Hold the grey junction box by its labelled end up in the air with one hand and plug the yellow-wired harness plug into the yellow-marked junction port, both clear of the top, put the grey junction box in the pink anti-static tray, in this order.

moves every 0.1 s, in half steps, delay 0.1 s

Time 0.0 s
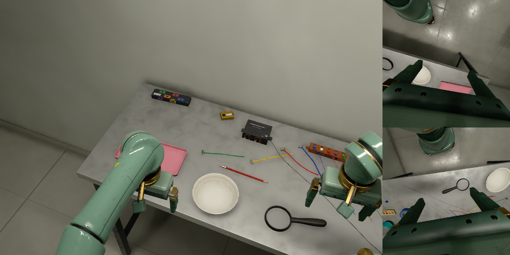C549 R585688347500600499404500528110e647644313 L475698357499600500404499528110e453648288

hold
B501502500
B502507499
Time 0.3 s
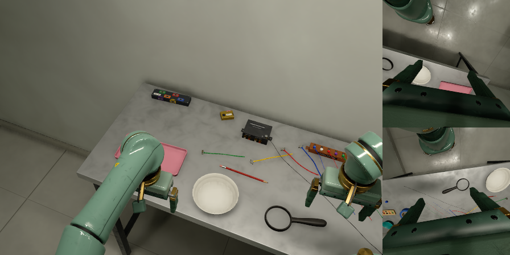C549 R585688347500600499404500528110e647644313 L475698357499600500404499528110e453648288

R498500500 L498500500 B504514498
B506521498
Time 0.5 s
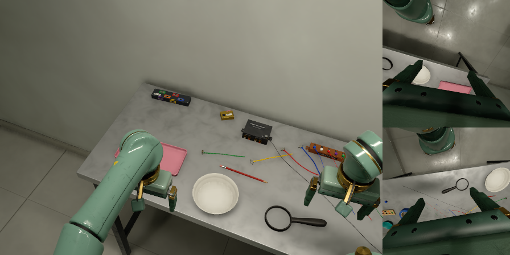C549 R583688348500600499404500529110e646644313 L474698358499600501404499528110e452648289

B508528497
B510535496
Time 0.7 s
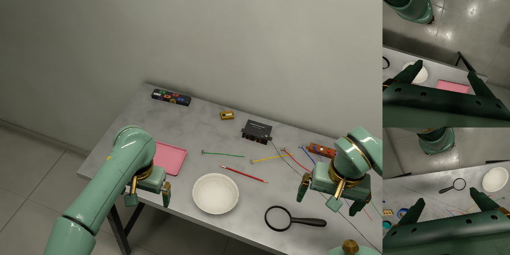C549 R579688351500600499404500529110e643644316 L469698361499600500404499529110e448648292

B512541495
B514546495
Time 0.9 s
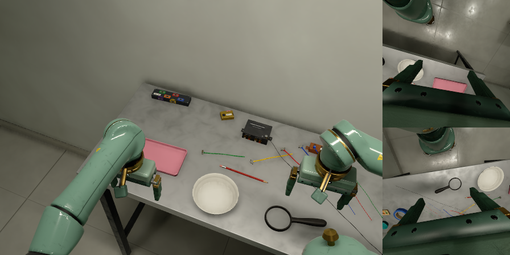C549 R572688356500600499404500530110e636644319 L463698366499600501404499529110e441648297

B515550495
B516554494
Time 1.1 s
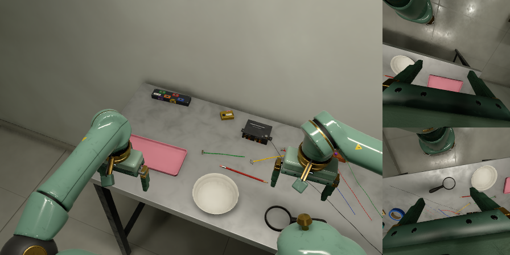C549 R564688362500600499405500530110e628644325 L454698374499600500405499530110e433648304

B517558493
B517561493
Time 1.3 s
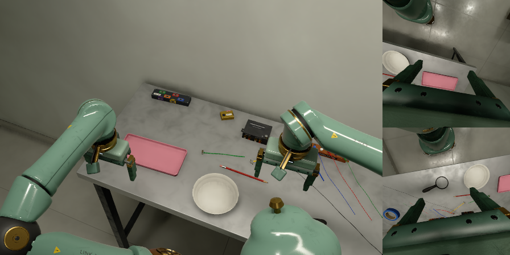C549 R554688369500600499405500531110e618644331 L445698382499600500405499531110e423648312

B518563493
B519563493
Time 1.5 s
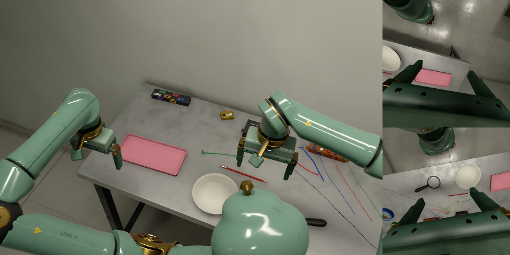C549 R543688377500600499405500532110e607644338 L434698391499600500405499532110e412648321

B519563493
B518562493
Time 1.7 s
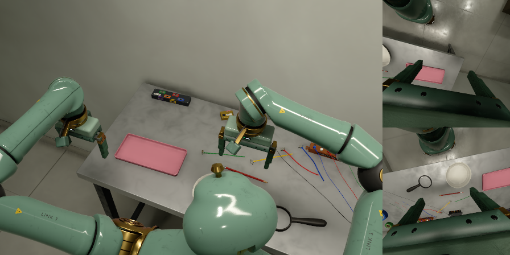C549 R532688385500600499406500533110e596644345 L423698400499600500406499533110e400648330

B517560494
B517559494
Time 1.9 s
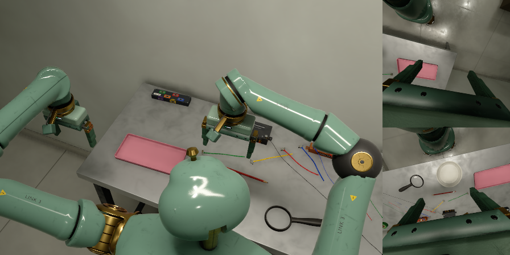C549 R521688393500600499406500534110e585644353 L413698410499600500406499534110e389648340

B516555494
B515551494
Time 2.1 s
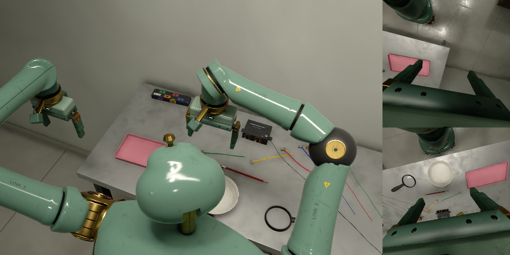C549 R511688401500600499406500535110e574644360 L403698418500600500406499535110e378648349

B514546495
R502498498 L502498498 B512541495
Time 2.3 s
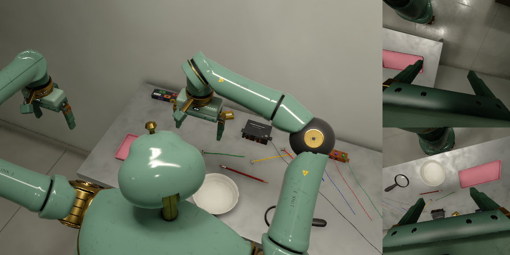C549 R503688408500600499407500536110e565644367 L395698426500600500407499536110e369648357

B510536496
B509529497
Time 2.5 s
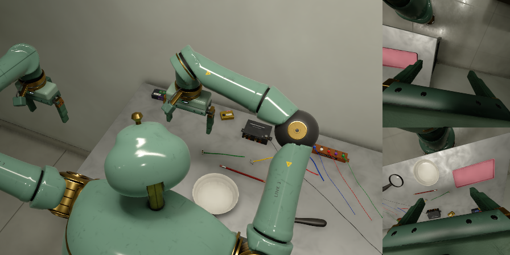C549 R497688413500600499407500537110e558644372 L389698432500600500407499536110e362648364

B507522498
B504515498
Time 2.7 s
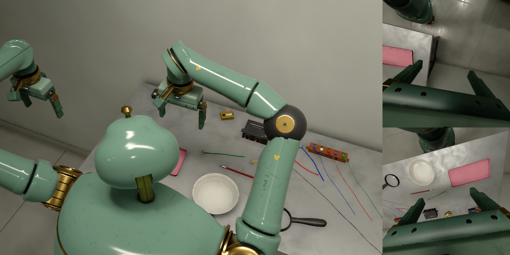C549 R492688417500600499407500537110e553644376 L384698436500600500407500537110e357648369

B502508499
hold
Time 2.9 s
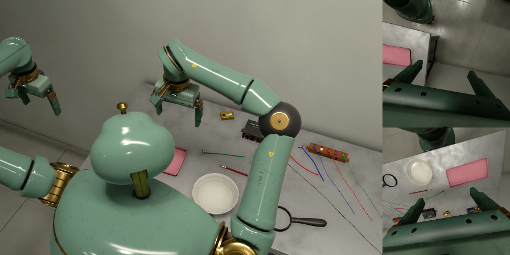C549 R490688418500600499407500537110e550644378 L382698438500600500407500537110e354648372

hold
hold
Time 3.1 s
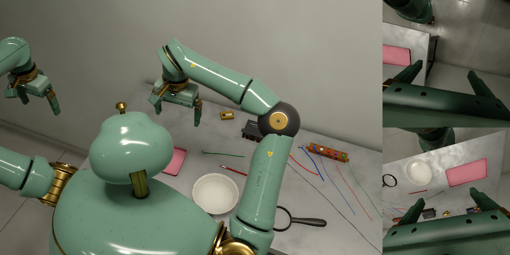C549 R490688418500600499407500537110e549644378 L382698438500600500407499537110e353648372

hold
hold
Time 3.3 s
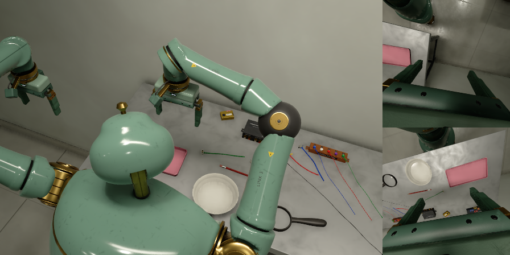C549 R490688418500600499407500537110e549644378 L382698438499600500407499537110e353648372

L500500500
L500502504502494496500
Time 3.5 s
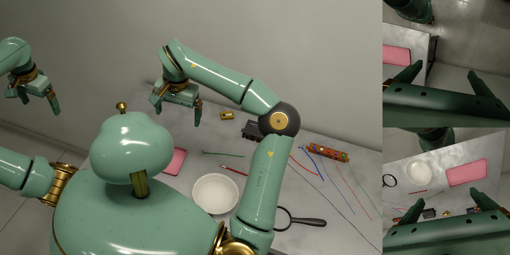C549 R490688418500600499407500537110e549644378 L382698438499600500407499537110e353648372

L500510514502486488500e482526508
L503518524502478480500e470546519
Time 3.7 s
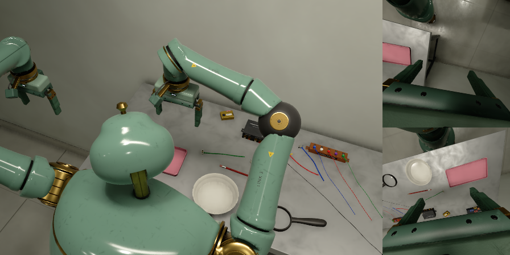C549 R490688418500600499407500537110e549644378 L382699439502600501406501534110e353649372

L505526534501470472500e467560525
L511530544499462468500e467574533
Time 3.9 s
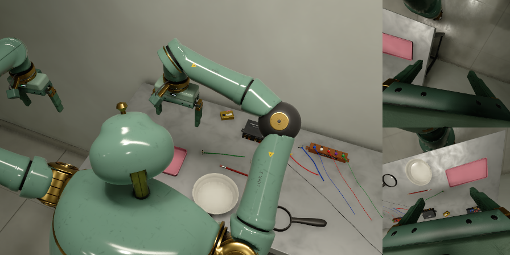C549 R490688418500600499407500537110e549644378 L383701442511599502404510525110e350654374

L523536551495458462500e469586545
L535542559489456460500e475596557
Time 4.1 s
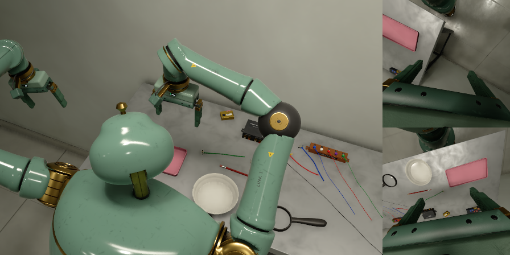C549 R490688418500600499407500537110e549644378 L384705448524597504403523509110e346662378

L550544565485456460500e486600566
L566544569479458460500e500598574
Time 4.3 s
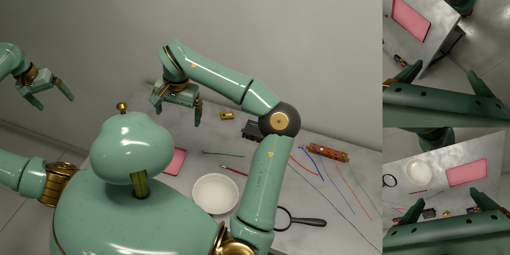C549 R490688418500600499407500537110e549644378 L389710455538592504408538491110e343672384

L582538568473462463500e516590584
L593532564471466467500
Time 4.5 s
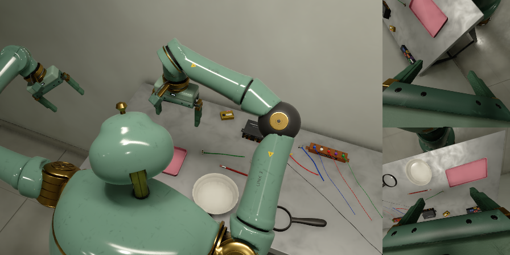C549 R490688418500600499407500537110e549644378 L396715462551586503418550473110e343683393

L601526558471472473500e538564581
L601518548472478479500
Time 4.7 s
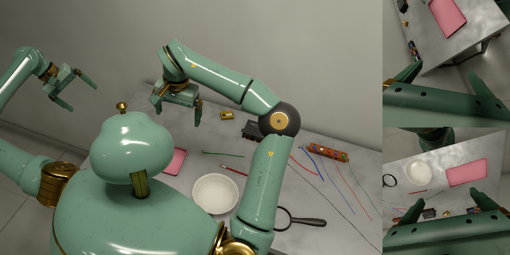C549 R490688419500600499407500537110e549644378 L407719469561579500428555457110e347693403

L597506538476482485500
L585504528480486488500
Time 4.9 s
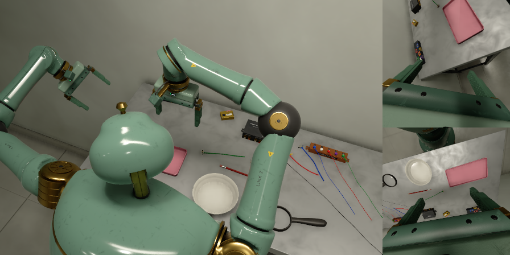C549 R490688418500600499407500537110e549644378 L419720475567575496436554446110e352698412

L568500520484490492500
L546498511490494494500
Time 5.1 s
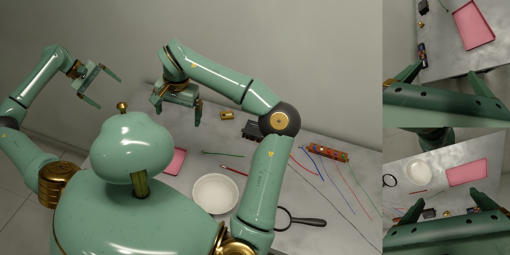C549 R490688418500600499407500537110e549644378 L427721478569572493440552439110e357702418

L522498503496496496500
L506498500
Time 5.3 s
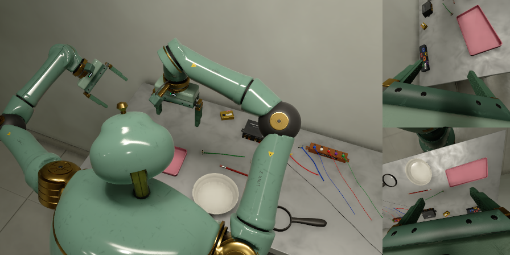C549 R490688419500600499407500537110e549644378 L432721479571570492442551436110e361704421

L500498498500500500500
hold
hold
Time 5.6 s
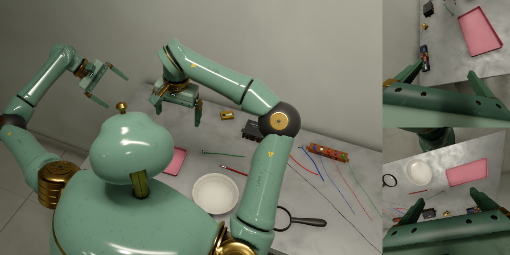C549 R490688418500600499407500537110e549644378 L432721479571570492443551436110e361704422

hold
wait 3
R522512501500506500460 L506502508498498502472
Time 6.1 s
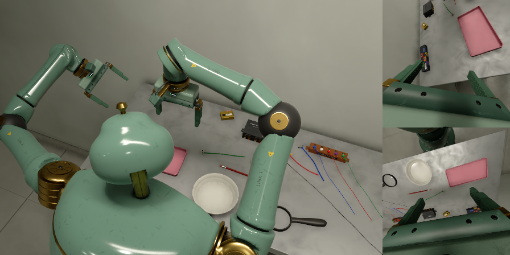C549 R490688418500600499407500537110e549644378 L432721479571570492443551436110e361704422

R548526505500512500460 L516508518494494504500
R576540510500520500460 L529514527488488504500
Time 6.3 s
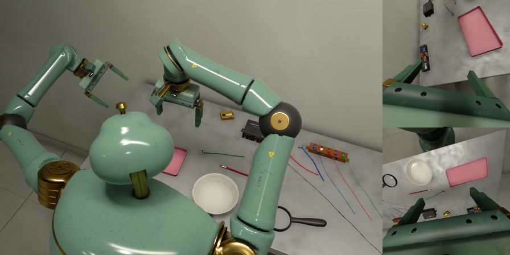C549 R492689419500600499408500539105e551645378 L432721479571570492443550435110e362704423

R594552512500526500482 L535518535486486504500
R600558512500528500500 L537522539486484506500
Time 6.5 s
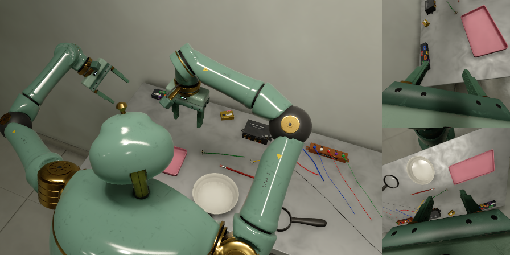C549 R500693420500600499411500546065e558648377 L435722482570571492445546431082e365705425

R600562512500528500500 L537522539484484506500
R598564510500530500500 L535522539482482504500
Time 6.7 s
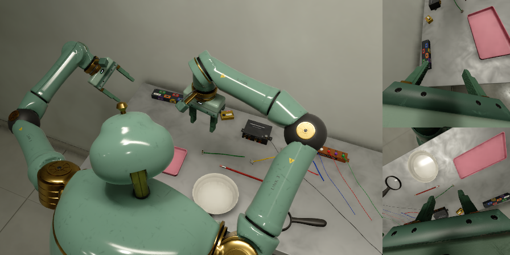C549 R511700421500600499417500555056e567652375 L439725487569572492448541425082e370706429

R596566510500532498500 L535524539482482504500
R594568510500534498500 L535526539482482504500
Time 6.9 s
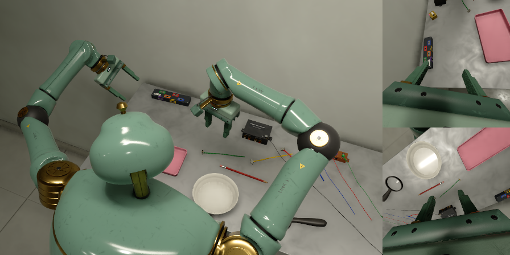C549 R522707423499600499423500564056e575657372 L443728491568573491452534419082e376706433

R592570510500534500500 L535528537482480504500
R590574510500536500500 L535528537480478502500
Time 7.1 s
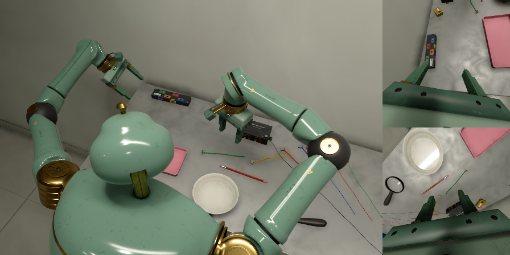C549 R533715424500600499433500574056e581661370 L447731496567573490457527414082e382706437

R586578510502538498500 L533528537480478502500
R580582510502540498500 L533530535478478501500
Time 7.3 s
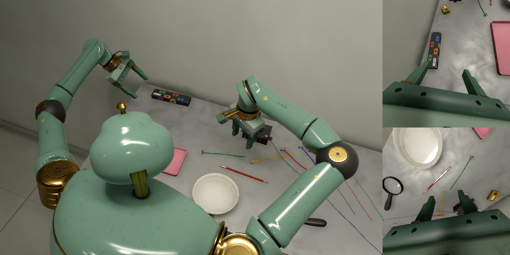C549 R543723425499600499443500582056e586667367 L451734500567573489464519409082e389706439

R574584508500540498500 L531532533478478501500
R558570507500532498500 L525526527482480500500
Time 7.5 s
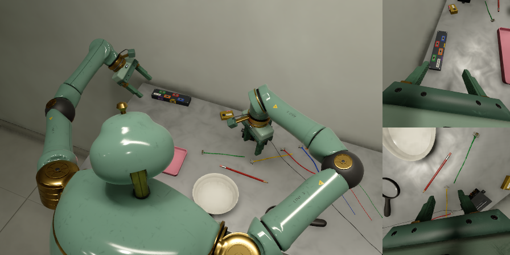C549 R552733427499600500457500590056e590672365 L455737504568572488472511405082e396706442

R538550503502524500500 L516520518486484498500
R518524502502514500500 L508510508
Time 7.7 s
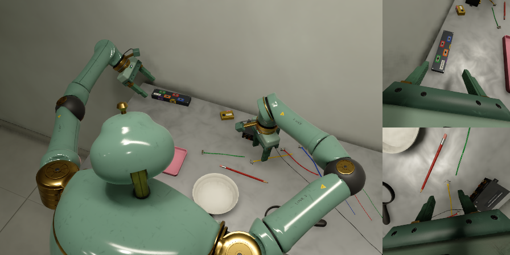C549 R558740427500600499467501594056e592677364 L457740506568572488477505403082e403706443

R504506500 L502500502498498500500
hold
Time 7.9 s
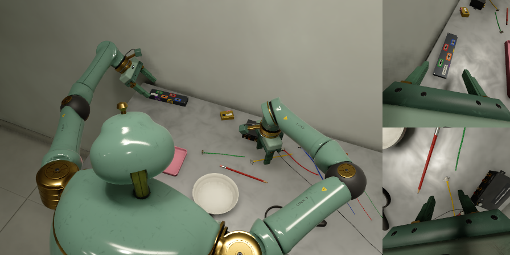C549 R561745428499600500475500597056e593679363 L459742508570571488482500402082e406706444

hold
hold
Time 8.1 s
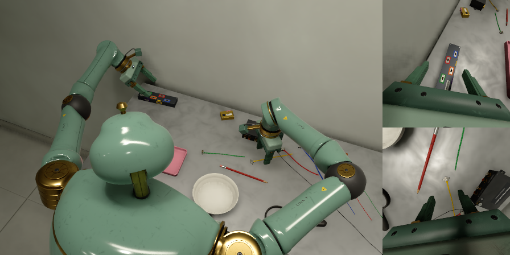C549 R561745428500600500475500597056e593679363 L459742508570571487482500402082e407705444

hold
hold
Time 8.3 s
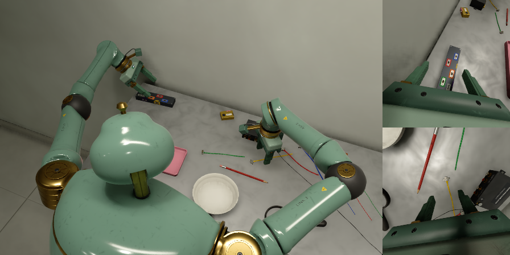C549 R561745428500600500475500597056e593679363 L459742508570571487482500402082e407705444

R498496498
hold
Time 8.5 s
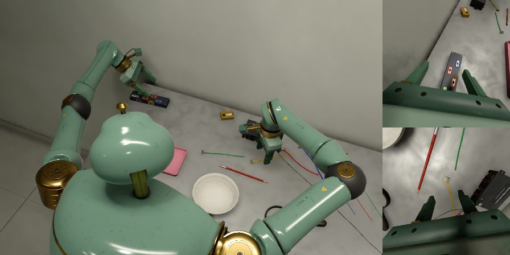C549 R561745428500600500475500597056e593679363 L459742508570571487482500402082e407705444

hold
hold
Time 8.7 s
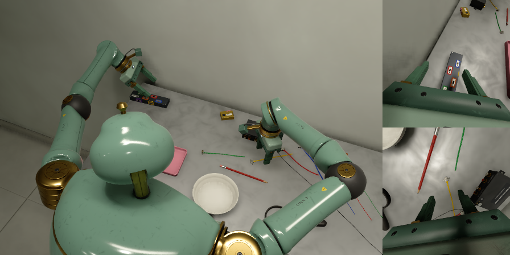C549 R561744428500600500475500597056e593679363 L459742508570571487482500402082e407705444

R494500500500500500472 L490500498500500500494
R488502502 L478500497
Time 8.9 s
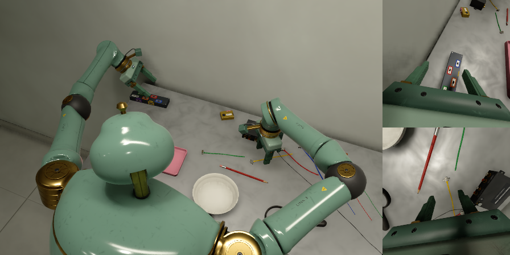C549 R561744428500600500475500597051e593679363 L459742508569571487482500402080e407705444

R486508502 L468500495
R486514502 L460500493
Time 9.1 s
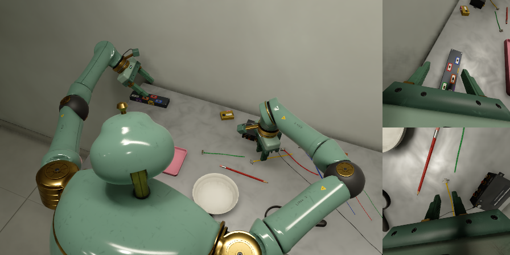C549 R559745428500600500475500597028e593679364 L456742508570571487482500402076e405705444

R488520502 L456502491
R492522500 L456506491500502500500
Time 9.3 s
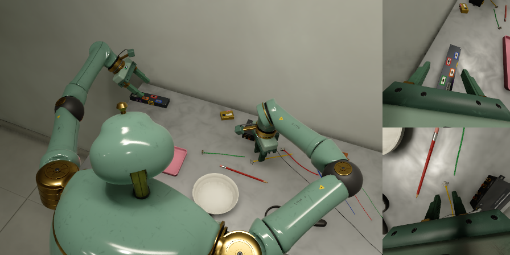C549 R558747429500600500475500597028e592680365 L451742507569571488482500402076e401706443

R496524500 L460512491
R500524498 L464518493500502500500
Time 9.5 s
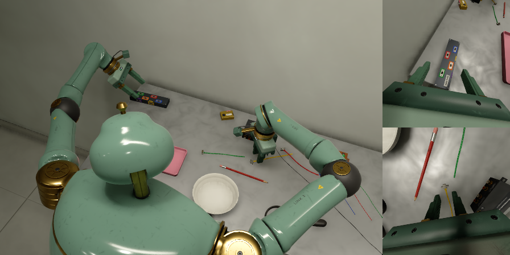C549 R557750429500600500475500597028e592682366 L446743506569571487481500402076e398707442

R500524500 L472528495500502500500
R500524500 L482536496
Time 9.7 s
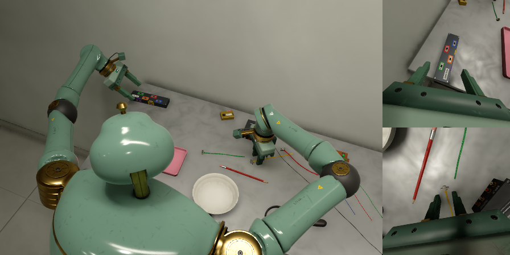C549 R557752429500600500475500597028e592683366 L443746506569571487481500402076e395708441

R500520498500500498500 L492534496500502500500
R500512498 L498524498
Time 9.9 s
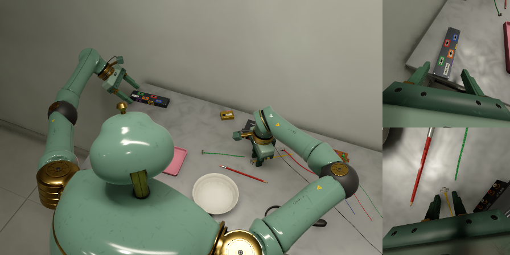C549 R557755429500600500475500597028e592685366 L441750505569571486480500402076e395710441

hold
R500510498 L500502500
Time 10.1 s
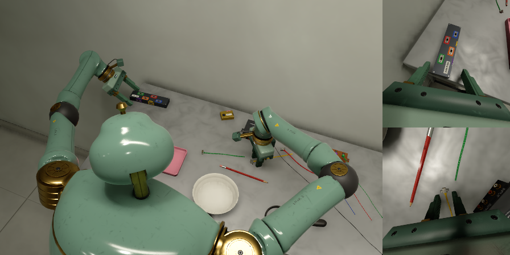C549 R557755429501600500475500597028e592685367 L441752505569571486480500402076e396711441

L500500500
hold
hold
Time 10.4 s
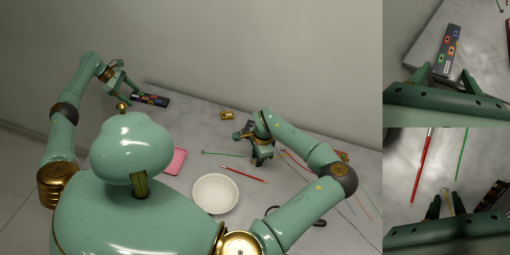C549 R557755429501600500475500597028e592685367 L441753505569571486480500402076e396711441

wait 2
L502498502
hold
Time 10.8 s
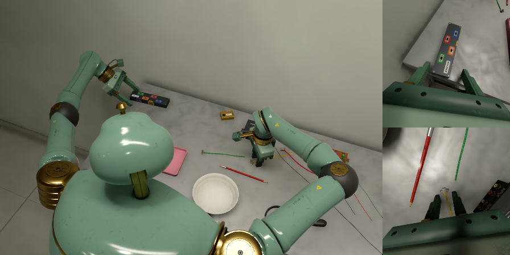C549 R557755429501600500475500597028e592685367 L441752505569571486480500402076e396711441

hold
L500500500
hold
R498506498500498500486 L500500500500502500473
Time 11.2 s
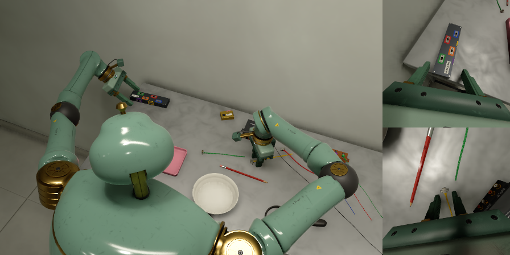C549 R557755429501600500475500597028e592685367 L441752505569571486480500402076e397711441

R494500498
R492498498500496500500 L502498500
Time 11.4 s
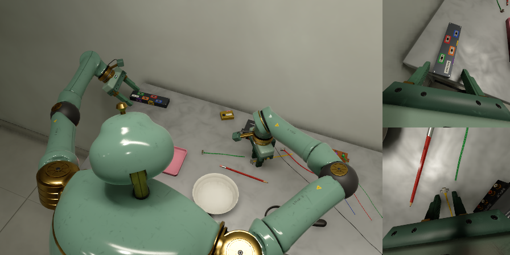C549 R557755429501600500475500597028e592685367 L441753505569571486480500402076e397710441

R490498498
R492498496502500500500
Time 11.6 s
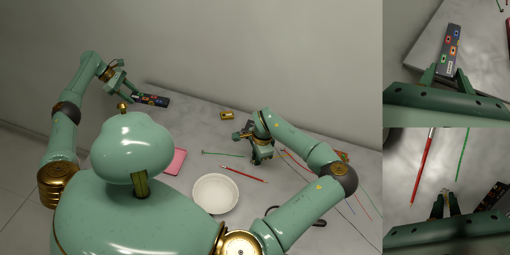C549 R557755429500600500473500596014e592685367 L441753506569571485479500402049e398710441

R498498498
hold
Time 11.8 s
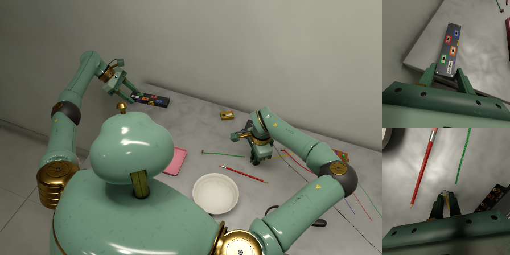C549 R556755428500600500473500596014e592685367 L441753506569571485479500402049e398710441

R500498500500500500486 L500498500500500500460
L500500500500500500460
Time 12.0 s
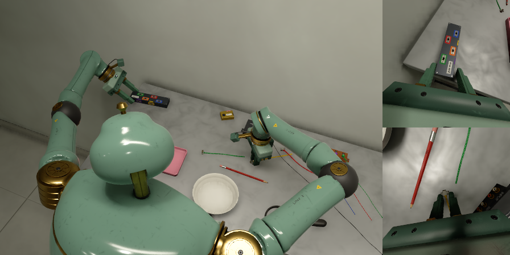C549 R556755429500600500473500596014e592685367 L441753506569571485479500402049e398710441

L500500498500498500460
hold
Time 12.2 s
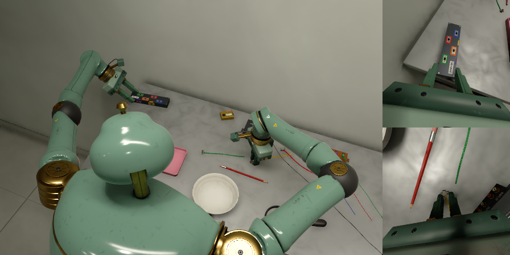C549 R556755429500600500473500596014e592685367 L441752506569571485479500402039e398710442

hold
hold
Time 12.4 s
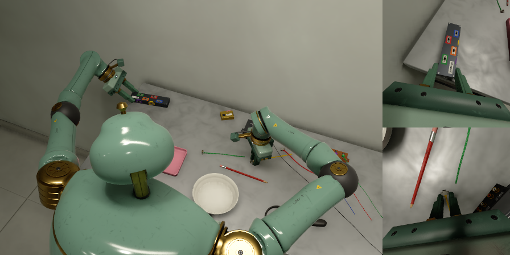C549 R556755429500600500473500596009e592685367 L441752506569571486480500402039e397711441

R500500498
hold
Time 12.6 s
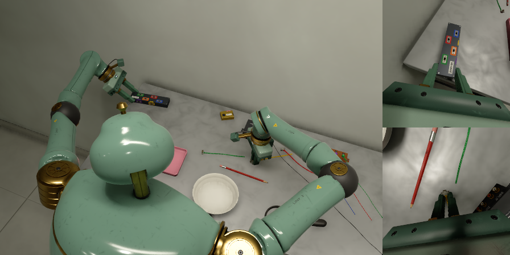C549 R556755428500600500473500596009e592685367 L441752506569571486480500402039e397711441

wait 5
R500500500
hold
hold
R500474498 L500478498
R498442498 L502452494500502500500
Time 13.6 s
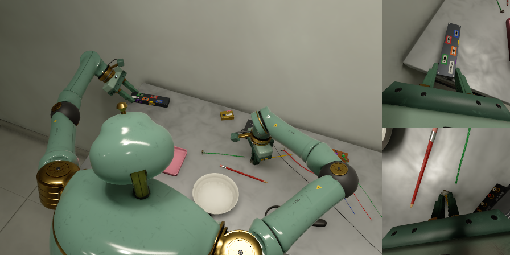C549 R556755428500600500473500596009e592685367 L441752506569571486480500402039e397711441

R492408498 L510422484500504498500
R484390498500506502500 L519408472500508498500
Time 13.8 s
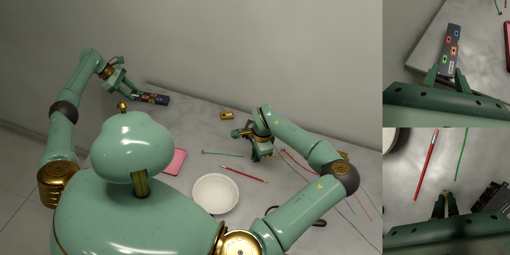C549 R556749429500600501473500596009e592681366 L441748505569571485479500402039e395709441

R468394501500540502500 L531410459500510498500
R452408501498576500500 L543422447500510498500
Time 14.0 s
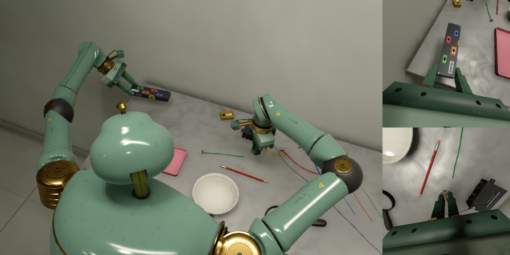C549 R554737429500600501475499597009e591675365 L443738502568571484477501403039e392706440

R430426502498594500500 L551436437498510498500
R412442504500598500500 L556446429498510498500
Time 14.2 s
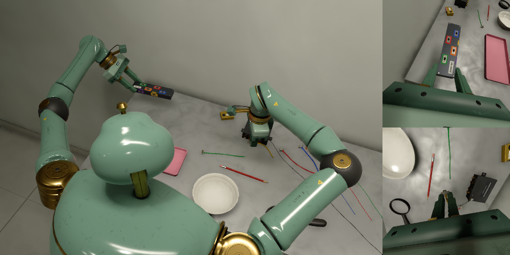C549 R549727429500600500503500600009e588670367 L448730497568572482473501404039e388705439

R396458506500598500500 L560458423498510498500
R384470509502596502500 L562468421498508498500
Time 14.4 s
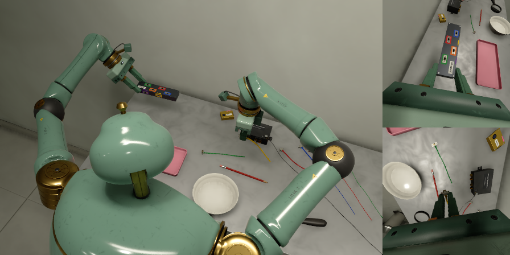C549 R542721429500600500531500595009e583667371 L453725491567572480471501404039e386704439

R378484511502590502500 L562476421498508498500
R376492513502586502500 L562482423498508496500
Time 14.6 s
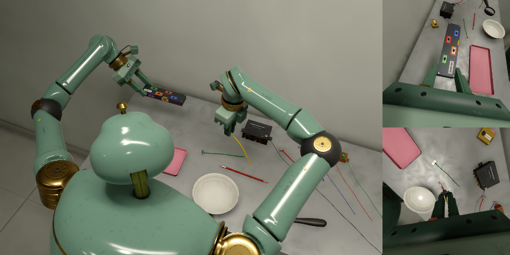C549 R527717430500600500571500571009e576666377 L461721481566572477467500406039e384704438

R378498519502586502500 L553490435500506498500
R381504525502588500500 L537494453500504498500
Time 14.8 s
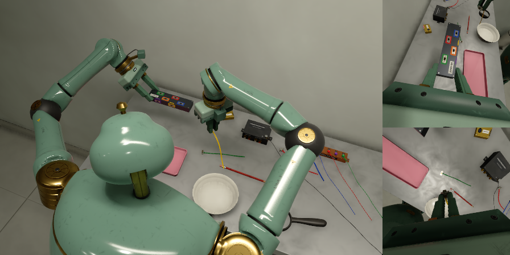C549 R513716432500600500590500544009e567666384 L468719473565571475464500407039e384704438

R387510533502592500500 L519494476
R401514540502590502500 L506496492
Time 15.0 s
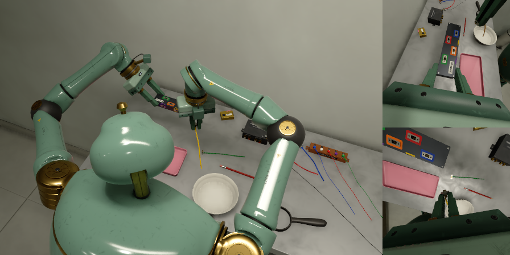C549 R500716434501600500599499511009e556667390 L472719467565572475463501407039e384704438

R437514547502564502500
R471512547502532502500
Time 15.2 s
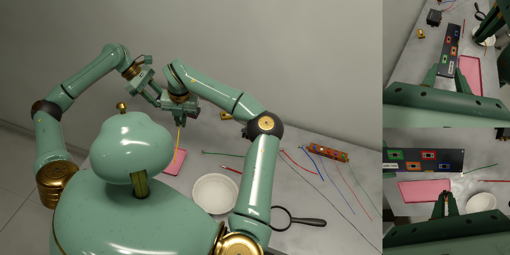C549 R488717439501600499597499477009e545669394 L473718466565571474463501407039e384704438

R493508528
R500502510502502500500
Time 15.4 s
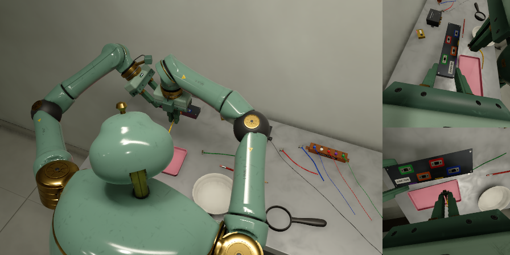C549 R484719444500600499593499464009e538670396 L473718466565571474463501407039e384704438

hold
R502498500502500500500
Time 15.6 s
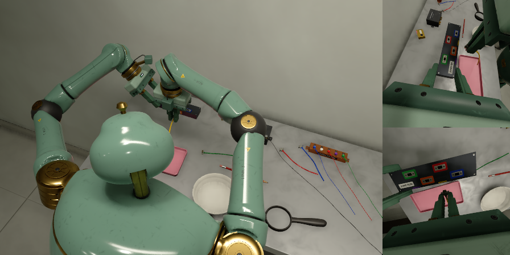C549 R484719445500600499593500463009e537671396 L473718466565571474463501407039e384704438

L500498498498500498500
hold
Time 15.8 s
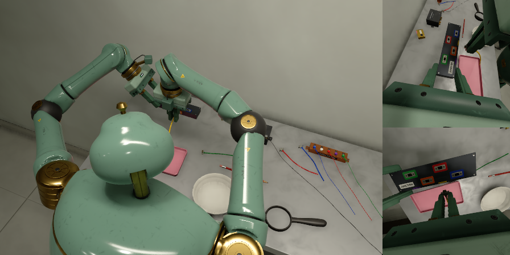C549 R484719445500600500593500463009e538671396 L473718466565571474463501407039e384704438

R500500498
hold
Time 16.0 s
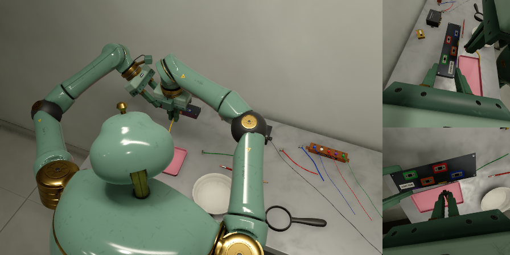C549 R484719445500600500593500463009e538671396 L473718466566571474463500407039e384705438

hold
hold
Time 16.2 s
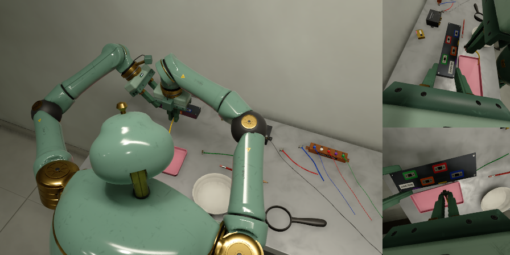C549 R484719445500600500593500463009e538671396 L473718466566571474463500407039e384705438

L500496496
hold
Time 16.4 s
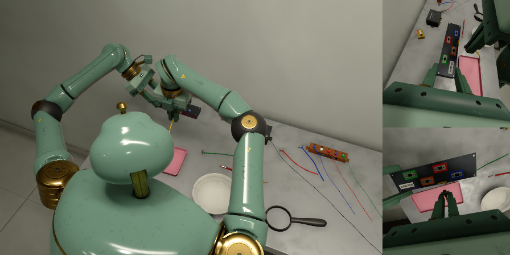C549 R484719445500600500593500463009e538671396 L473718466566571474463500407039e384705438

hold
hold
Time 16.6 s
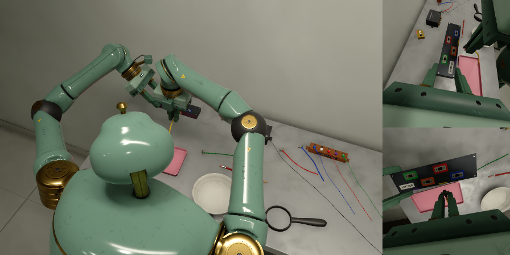C549 R484719445500600500593500463009e538671396 L473718466566571474463500407039e384705438

hold
hold
R504500504498502500500
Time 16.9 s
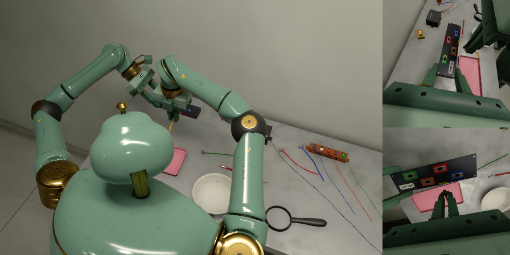C549 R484719445500600500593500463009e538671396 L473718466566571474463500407039e384705438

R506500508496502500500
R506500510
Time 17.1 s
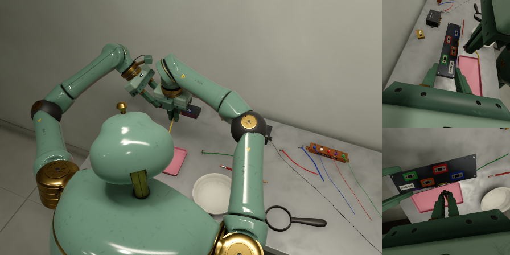C549 R485719446500600499593500462009e537671396 L473718466566571474463500407039e384705438

R506498510
R504498508
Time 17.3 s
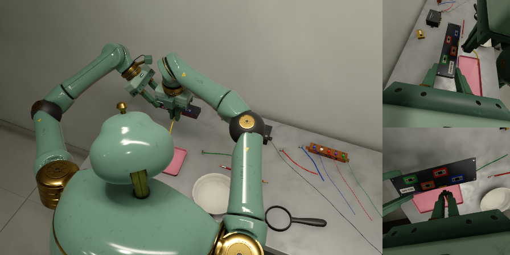C549 R485719447500600498592499462009e536671396 L473718466566571474463500407039e384705438

R502498506
R502498504 L500498498500502500500
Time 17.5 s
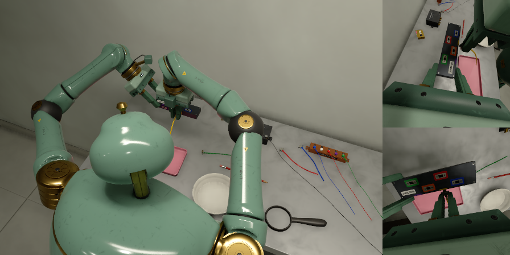C549 R486719448500600498592499462009e536671396 L473718466566571474463500407039e384705438

R502498504 L500498496
R502498504502500500500 L498498494500506498500
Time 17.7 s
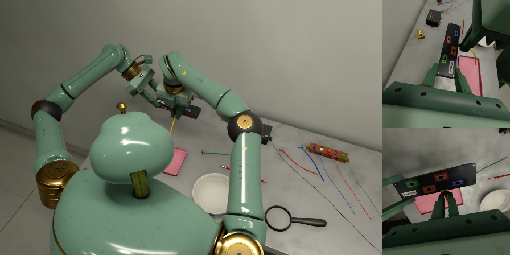C549 R486719449500600498592499462009e535671396 L473718466565571474463500407039e384704438

R502500504 L498498492498508498500
hold
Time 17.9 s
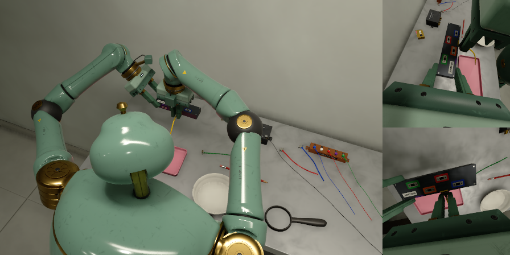C549 R486719449500600498592500462009e535671396 L473718466566571474462500407039e384705438

R504498504 L500498492
hold
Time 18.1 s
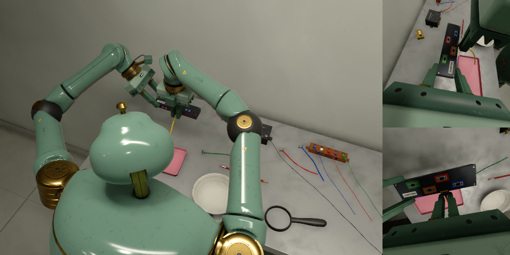C549 R486719449500600498592500462009e535671396 L473718466565571473462500408039e384705438

R502498504
hold
R504498506504496500500 L498498490498508500500
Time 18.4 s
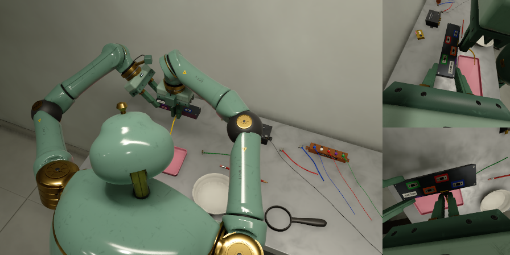C549 R486719449500600498592500462009e535671396 L473718466566571473462500407039e384705438

R504498506504494502500 L498498488498510500500
R504498508504504500500
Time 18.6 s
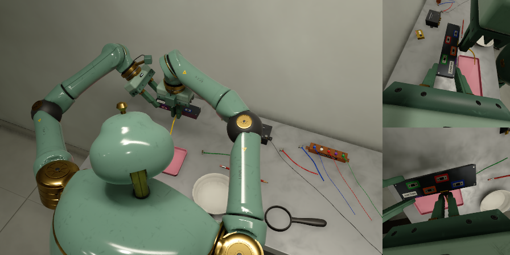C549 R486719449499600498593500463009e535671396 L473718466566571473462500407039e384704438

R504498510504514500500 L500500486498512500500
R504498510504512500500
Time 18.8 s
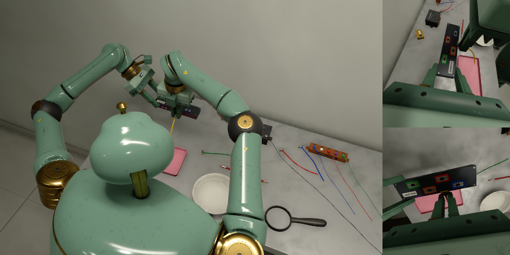C549 R486719449499600498593500463009e535672396 L473718466565571473462500408039e384704438

R506498510506504498500 L500500486498512500500
R506498510506492498500
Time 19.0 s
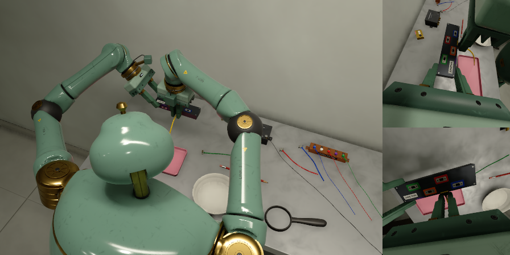C549 R486719449498600498591501458009e535672396 L473718466565571473461500408039e384704438

R508498512504484498500
R508498512504488498500 L500500484
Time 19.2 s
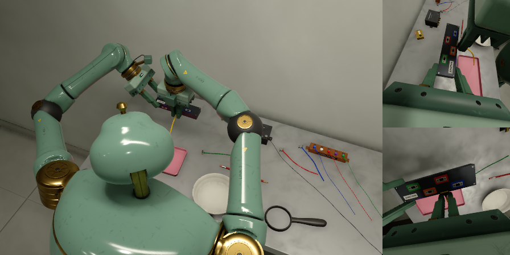C549 R486720449499600498592501461009e535672396 L473718466565571473461500408040e384704438

R506496512 L500500484496514500500
R504496512506504498500
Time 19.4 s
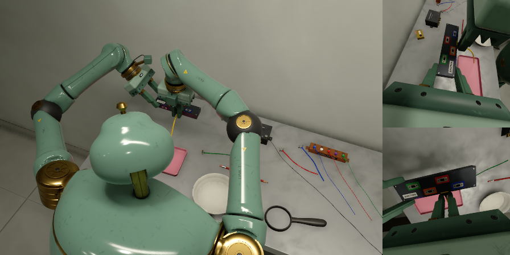C549 R487720450499600497594500465009e535672396 L473718466566571473462500408040e384704438

R504496510506508500500
R504496510506506500500 L500500484
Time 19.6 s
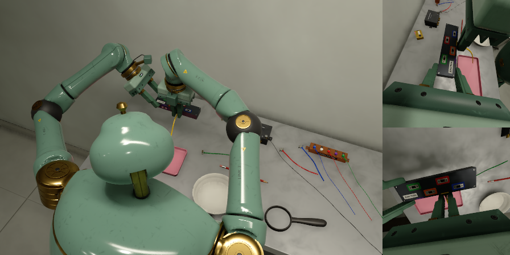C549 R487720450499600497593500464009e534672396 L473718466565570472461500408040e384704438

hold
hold
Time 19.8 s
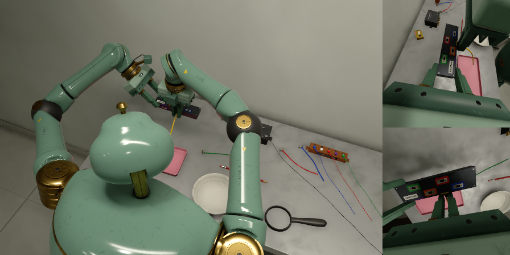C549 R487720450498600498593500462009e535672396 L473718466565570472461500408040e384704438

hold
R504498510508504500500
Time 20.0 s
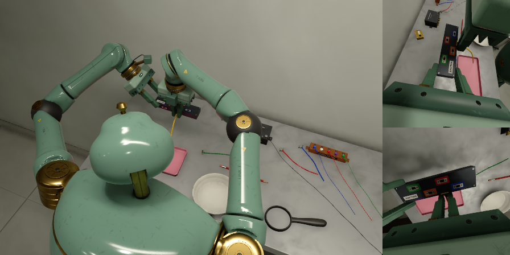C549 R487720450499600498593500462009e535672396 L473718466565570472461500408040e384704438

R504496510512504502500
R506496510510496502500
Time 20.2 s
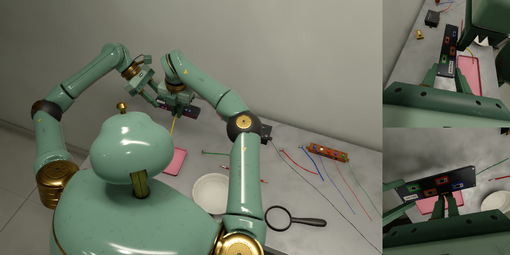C549 R487720450498600498592501461009e535672396 L473718466565570472461500408040e384704438

R508496508506486500500
R506498508506488500500
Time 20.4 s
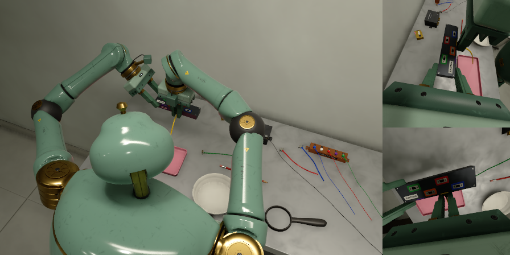C549 R487720450497600500593503462009e537672396 L473718466565570472461500408040e384704438

L500502484498514502500
R504496508506504498500
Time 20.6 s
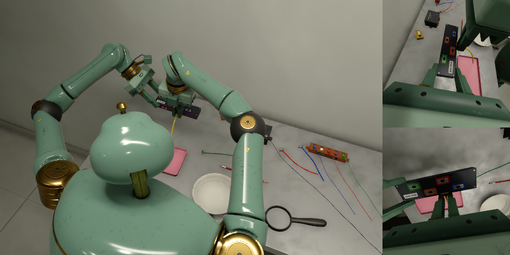C549 R487720450497600500594503467009e537672396 L473718466565570472461500408040e384704438

R504496510504508498500
hold
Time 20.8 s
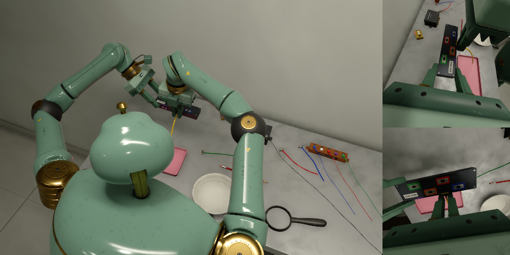C549 R487720450497600501594503466009e538672396 L473718465565571472460500408040e384704438

R504496510506502500500 L500502486
hold
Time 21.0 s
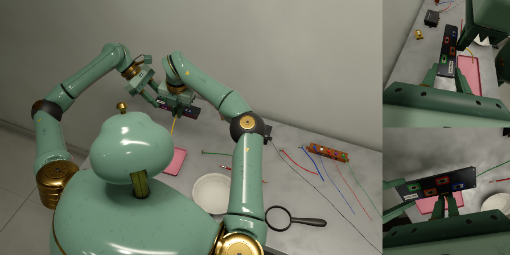C549 R487720450497600500593503464009e537672396 L473718466565571472460500408040e385704438

hold
R502496506504502500500 L500500492498506500500
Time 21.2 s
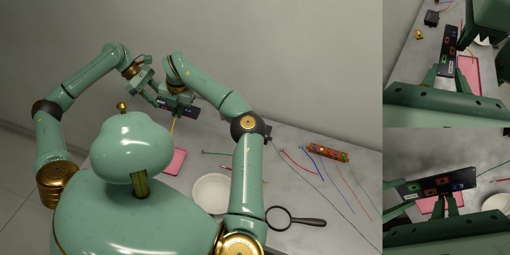C549 R487720450497600500593503464009e537672396 L473718466565571472460500408040e385704438

R502496502502502500500 L502500498500500500500
R500496498500500500500 L502500500500496500500
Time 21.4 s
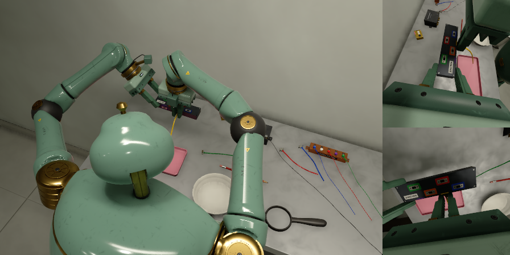C549 R487720450497600501593503463009e537672396 L473718466565571472461500408040e385704438

R498496494 L502500502500494500500
R496496494500500502500 L500500502502496500500
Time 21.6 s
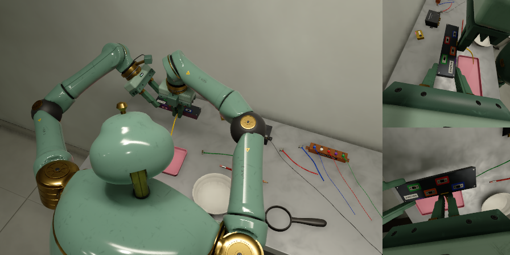C549 R487720450497600500593503463009e537672396 L473718466566571473462500408040e384704438

hold
hold
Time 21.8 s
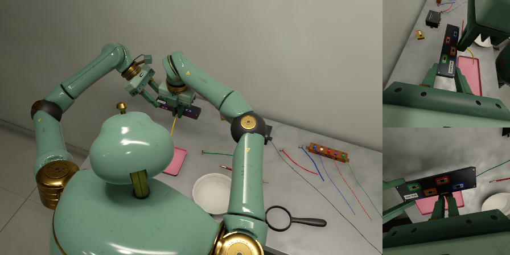C549 R487720450497600501593503463009e538672396 L473718466566570473462500407039e384704438

R498496496500500500521 L500500502500498500500
R498494496 L500500500
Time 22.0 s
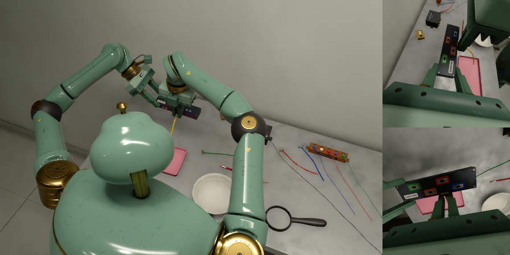C549 R487720450496600501593504463009e538672396 L473718466566570473462500407039e384704438

R494476486 L500498496500500500500
R487452470 L496498494
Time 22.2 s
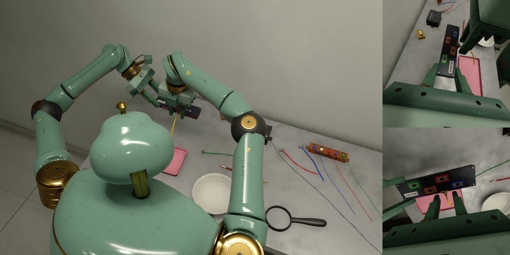C549 R487719450497600501593503463030e538672396 L473718466566571474463500407039e384704438

R479432446 L481496478500500498500
R472426427e512460484 L463496457500498498500
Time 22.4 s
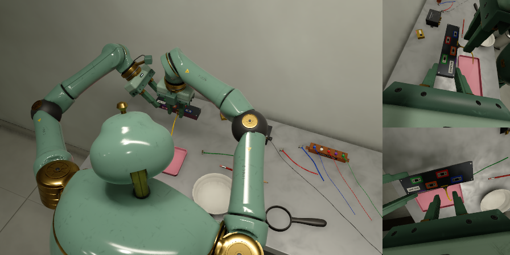C549 R486714447496600501593504463030e538669395 L473718466565571474463500407039e384704438

R470444427 L440498433500496498500
R477468441 L424502416498496496500
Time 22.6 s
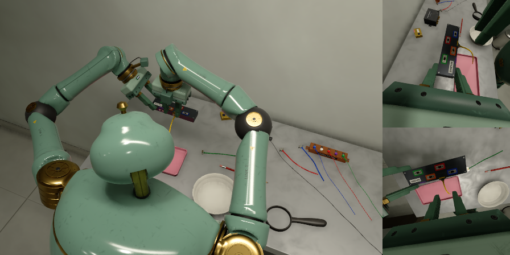C549 R483706439497600501593504463030e540664393 L469718462566571475464501407039e378704435

R487486466 L420518412496494496500
L428536418496492496500
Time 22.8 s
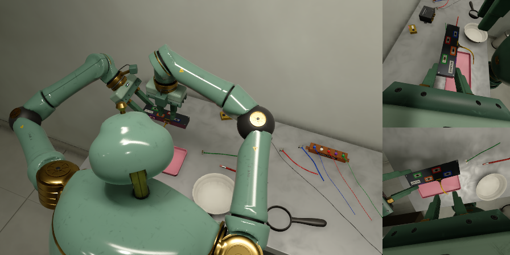C549 R480702433497600501593504463030e541662392 L461719452567570476466501406039e367704427

R500500498 L451570443498492496500
L473598471498494498500
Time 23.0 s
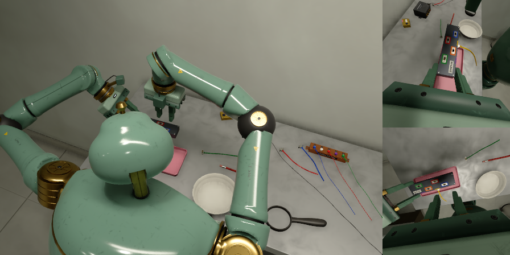C549 R479702431497600501593503463030e541661392 L453723443569569478469501405039e356701416

L488592488
L496568496
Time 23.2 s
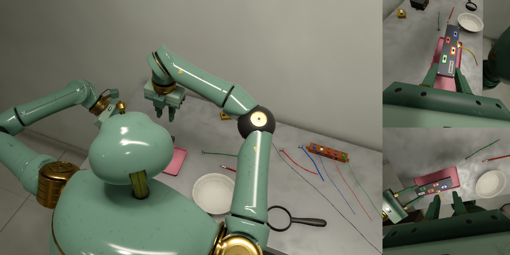C549 R479702431497600501593503463030e541661392 L450734440570568479471500404039e352701411

L498534498
hold
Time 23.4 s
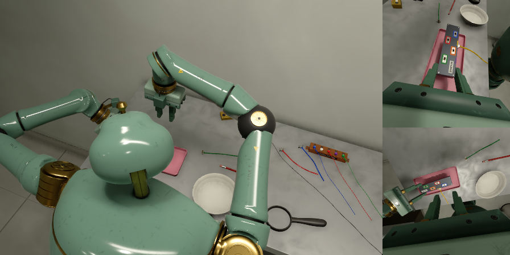C549 R480702432497600500593503463030e541661392 L449742440570568479471500404039e351702410

hold
L500498498500500498500
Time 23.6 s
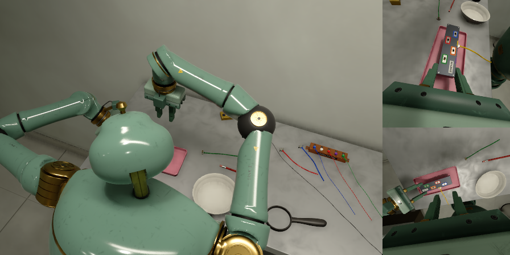C549 R479702431497600501593503463030e541661392 L449743439570568479471500404039e351702410

hold
hold
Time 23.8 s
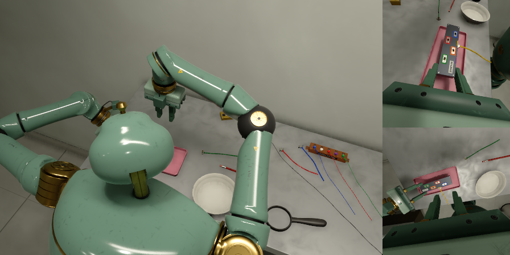C549 R480702431497600501593503463030e541661392 L449743439570568479471500404039e351702410

L504504500
L508512502500502498500
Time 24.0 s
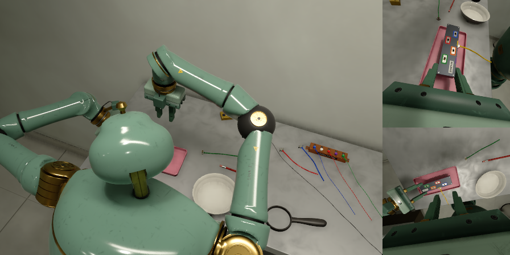C549 R479702431497600501593503463030e541661392 L449743439570568479471500404039e351702410

L508526502500504498500
L504536500500504500500
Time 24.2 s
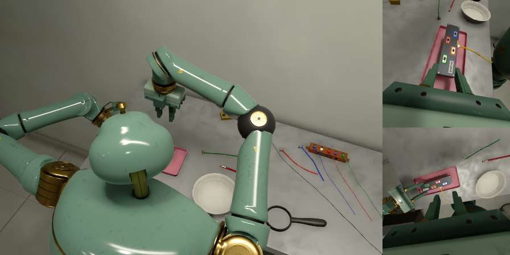C549 R479702431497600501593503463030e541661392 L450745440570568479471500404039e352703410

L500532498
L500520498500502498500
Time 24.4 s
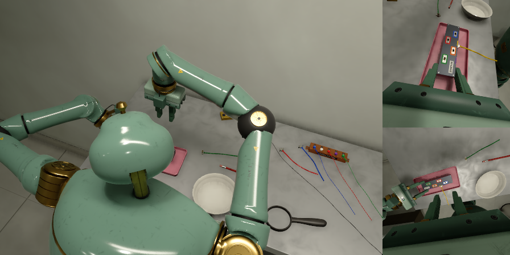C549 R480702432497600501593503463030e541661392 L450749440570568477469500405039e353705411

L500510498
hold
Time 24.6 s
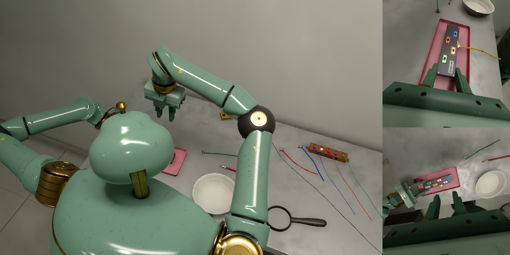C549 R479702431497600501593503463030e541661392 L450752440570568477469500405039e353706411

hold
L500502500500500502517
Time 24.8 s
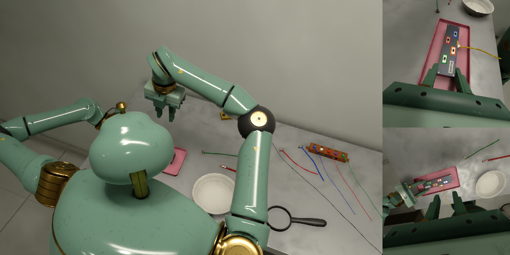C549 R480702431497600501593503463030e541661392 L450752440570567477468500405039e353706411

hold
hold
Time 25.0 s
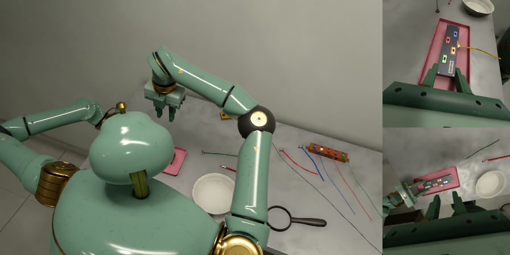C549 R480702431497600501593503463030e541661392 L450752440570568477468500405048e353706412

hold
L496490500
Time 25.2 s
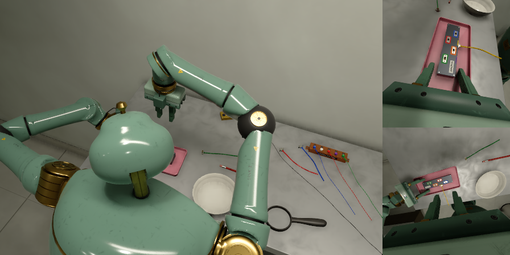C549 R480702432497600500593503463030e541661392 L450752440570568477468500405056e353706412

L490476502
L484460504
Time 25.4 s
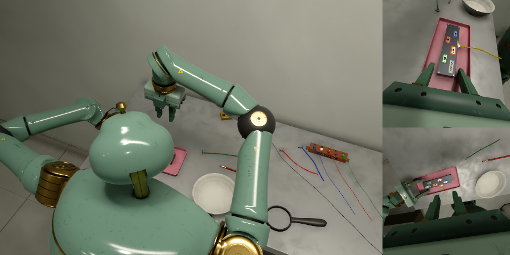C549 R480702431497600501593503463030e541661392 L450751440570568477468500405056e353706411

L476444507
L470434509
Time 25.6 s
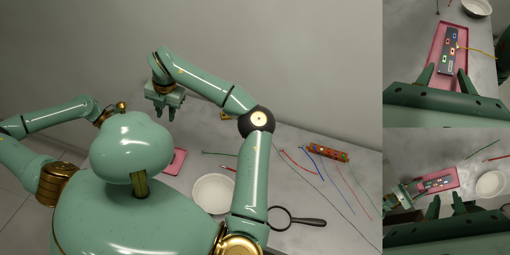C549 R479702431497600501593503463030e541661392 L448747441570568477469500405056e352704411

L468432509
L472440509
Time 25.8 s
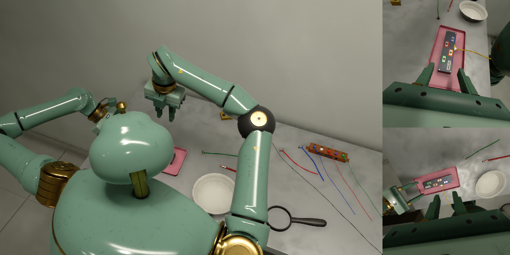C549 R480702431497600501593503463030e541661392 L445740442570568477469500405056e350701409

L478454507
L488472502
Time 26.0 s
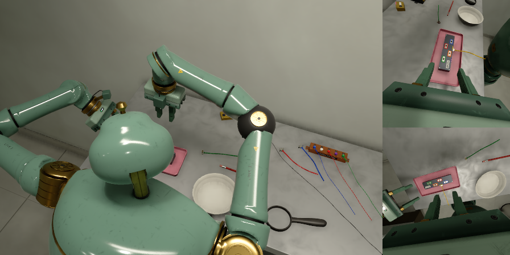C549 R479702431497600501593503463030e541661392 L442733443570568477469500405056e349698407

L496488500
hold
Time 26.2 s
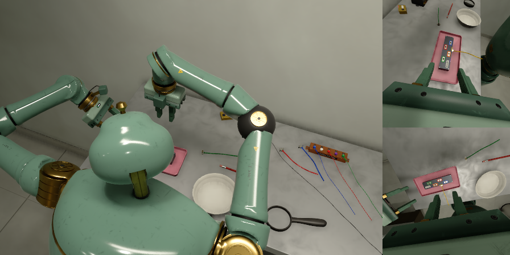C549 R479702431497600501593503463030e541661392 L440730443570568477469500405056e349697407

hold
hold
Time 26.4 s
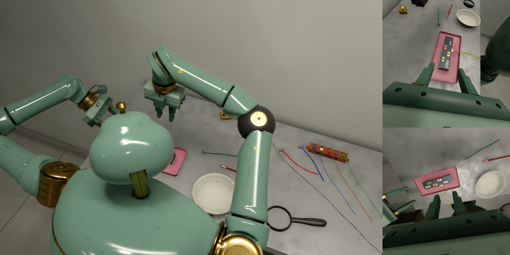C549 R480702431497600501593503463030e541661392 L440729443570568477469500405056e349697407

hold
hold
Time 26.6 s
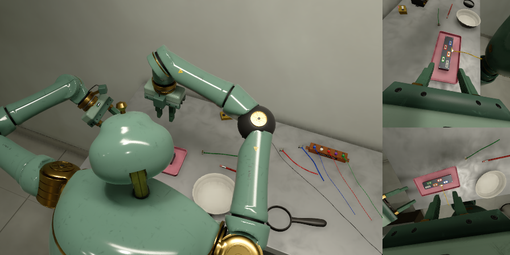C549 R480702431497600501593503463030e541661392 L440729443570568477468500405056e349697407

hold
hold
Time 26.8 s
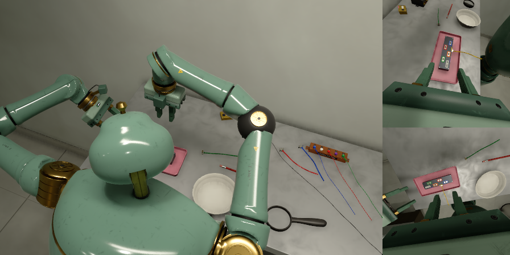C549 R479702431497600501593503463030e541661392 L440729443570568477468500405056e349697407

hold
hold
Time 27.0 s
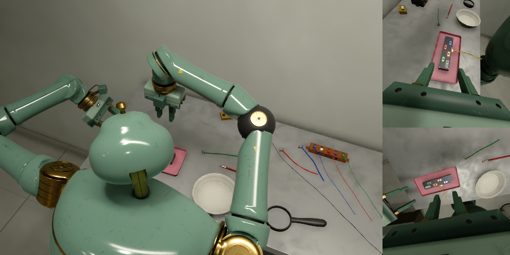C549 R479702431497600501593503463030e541661392 L440729443570568477468500405056e349697407

done
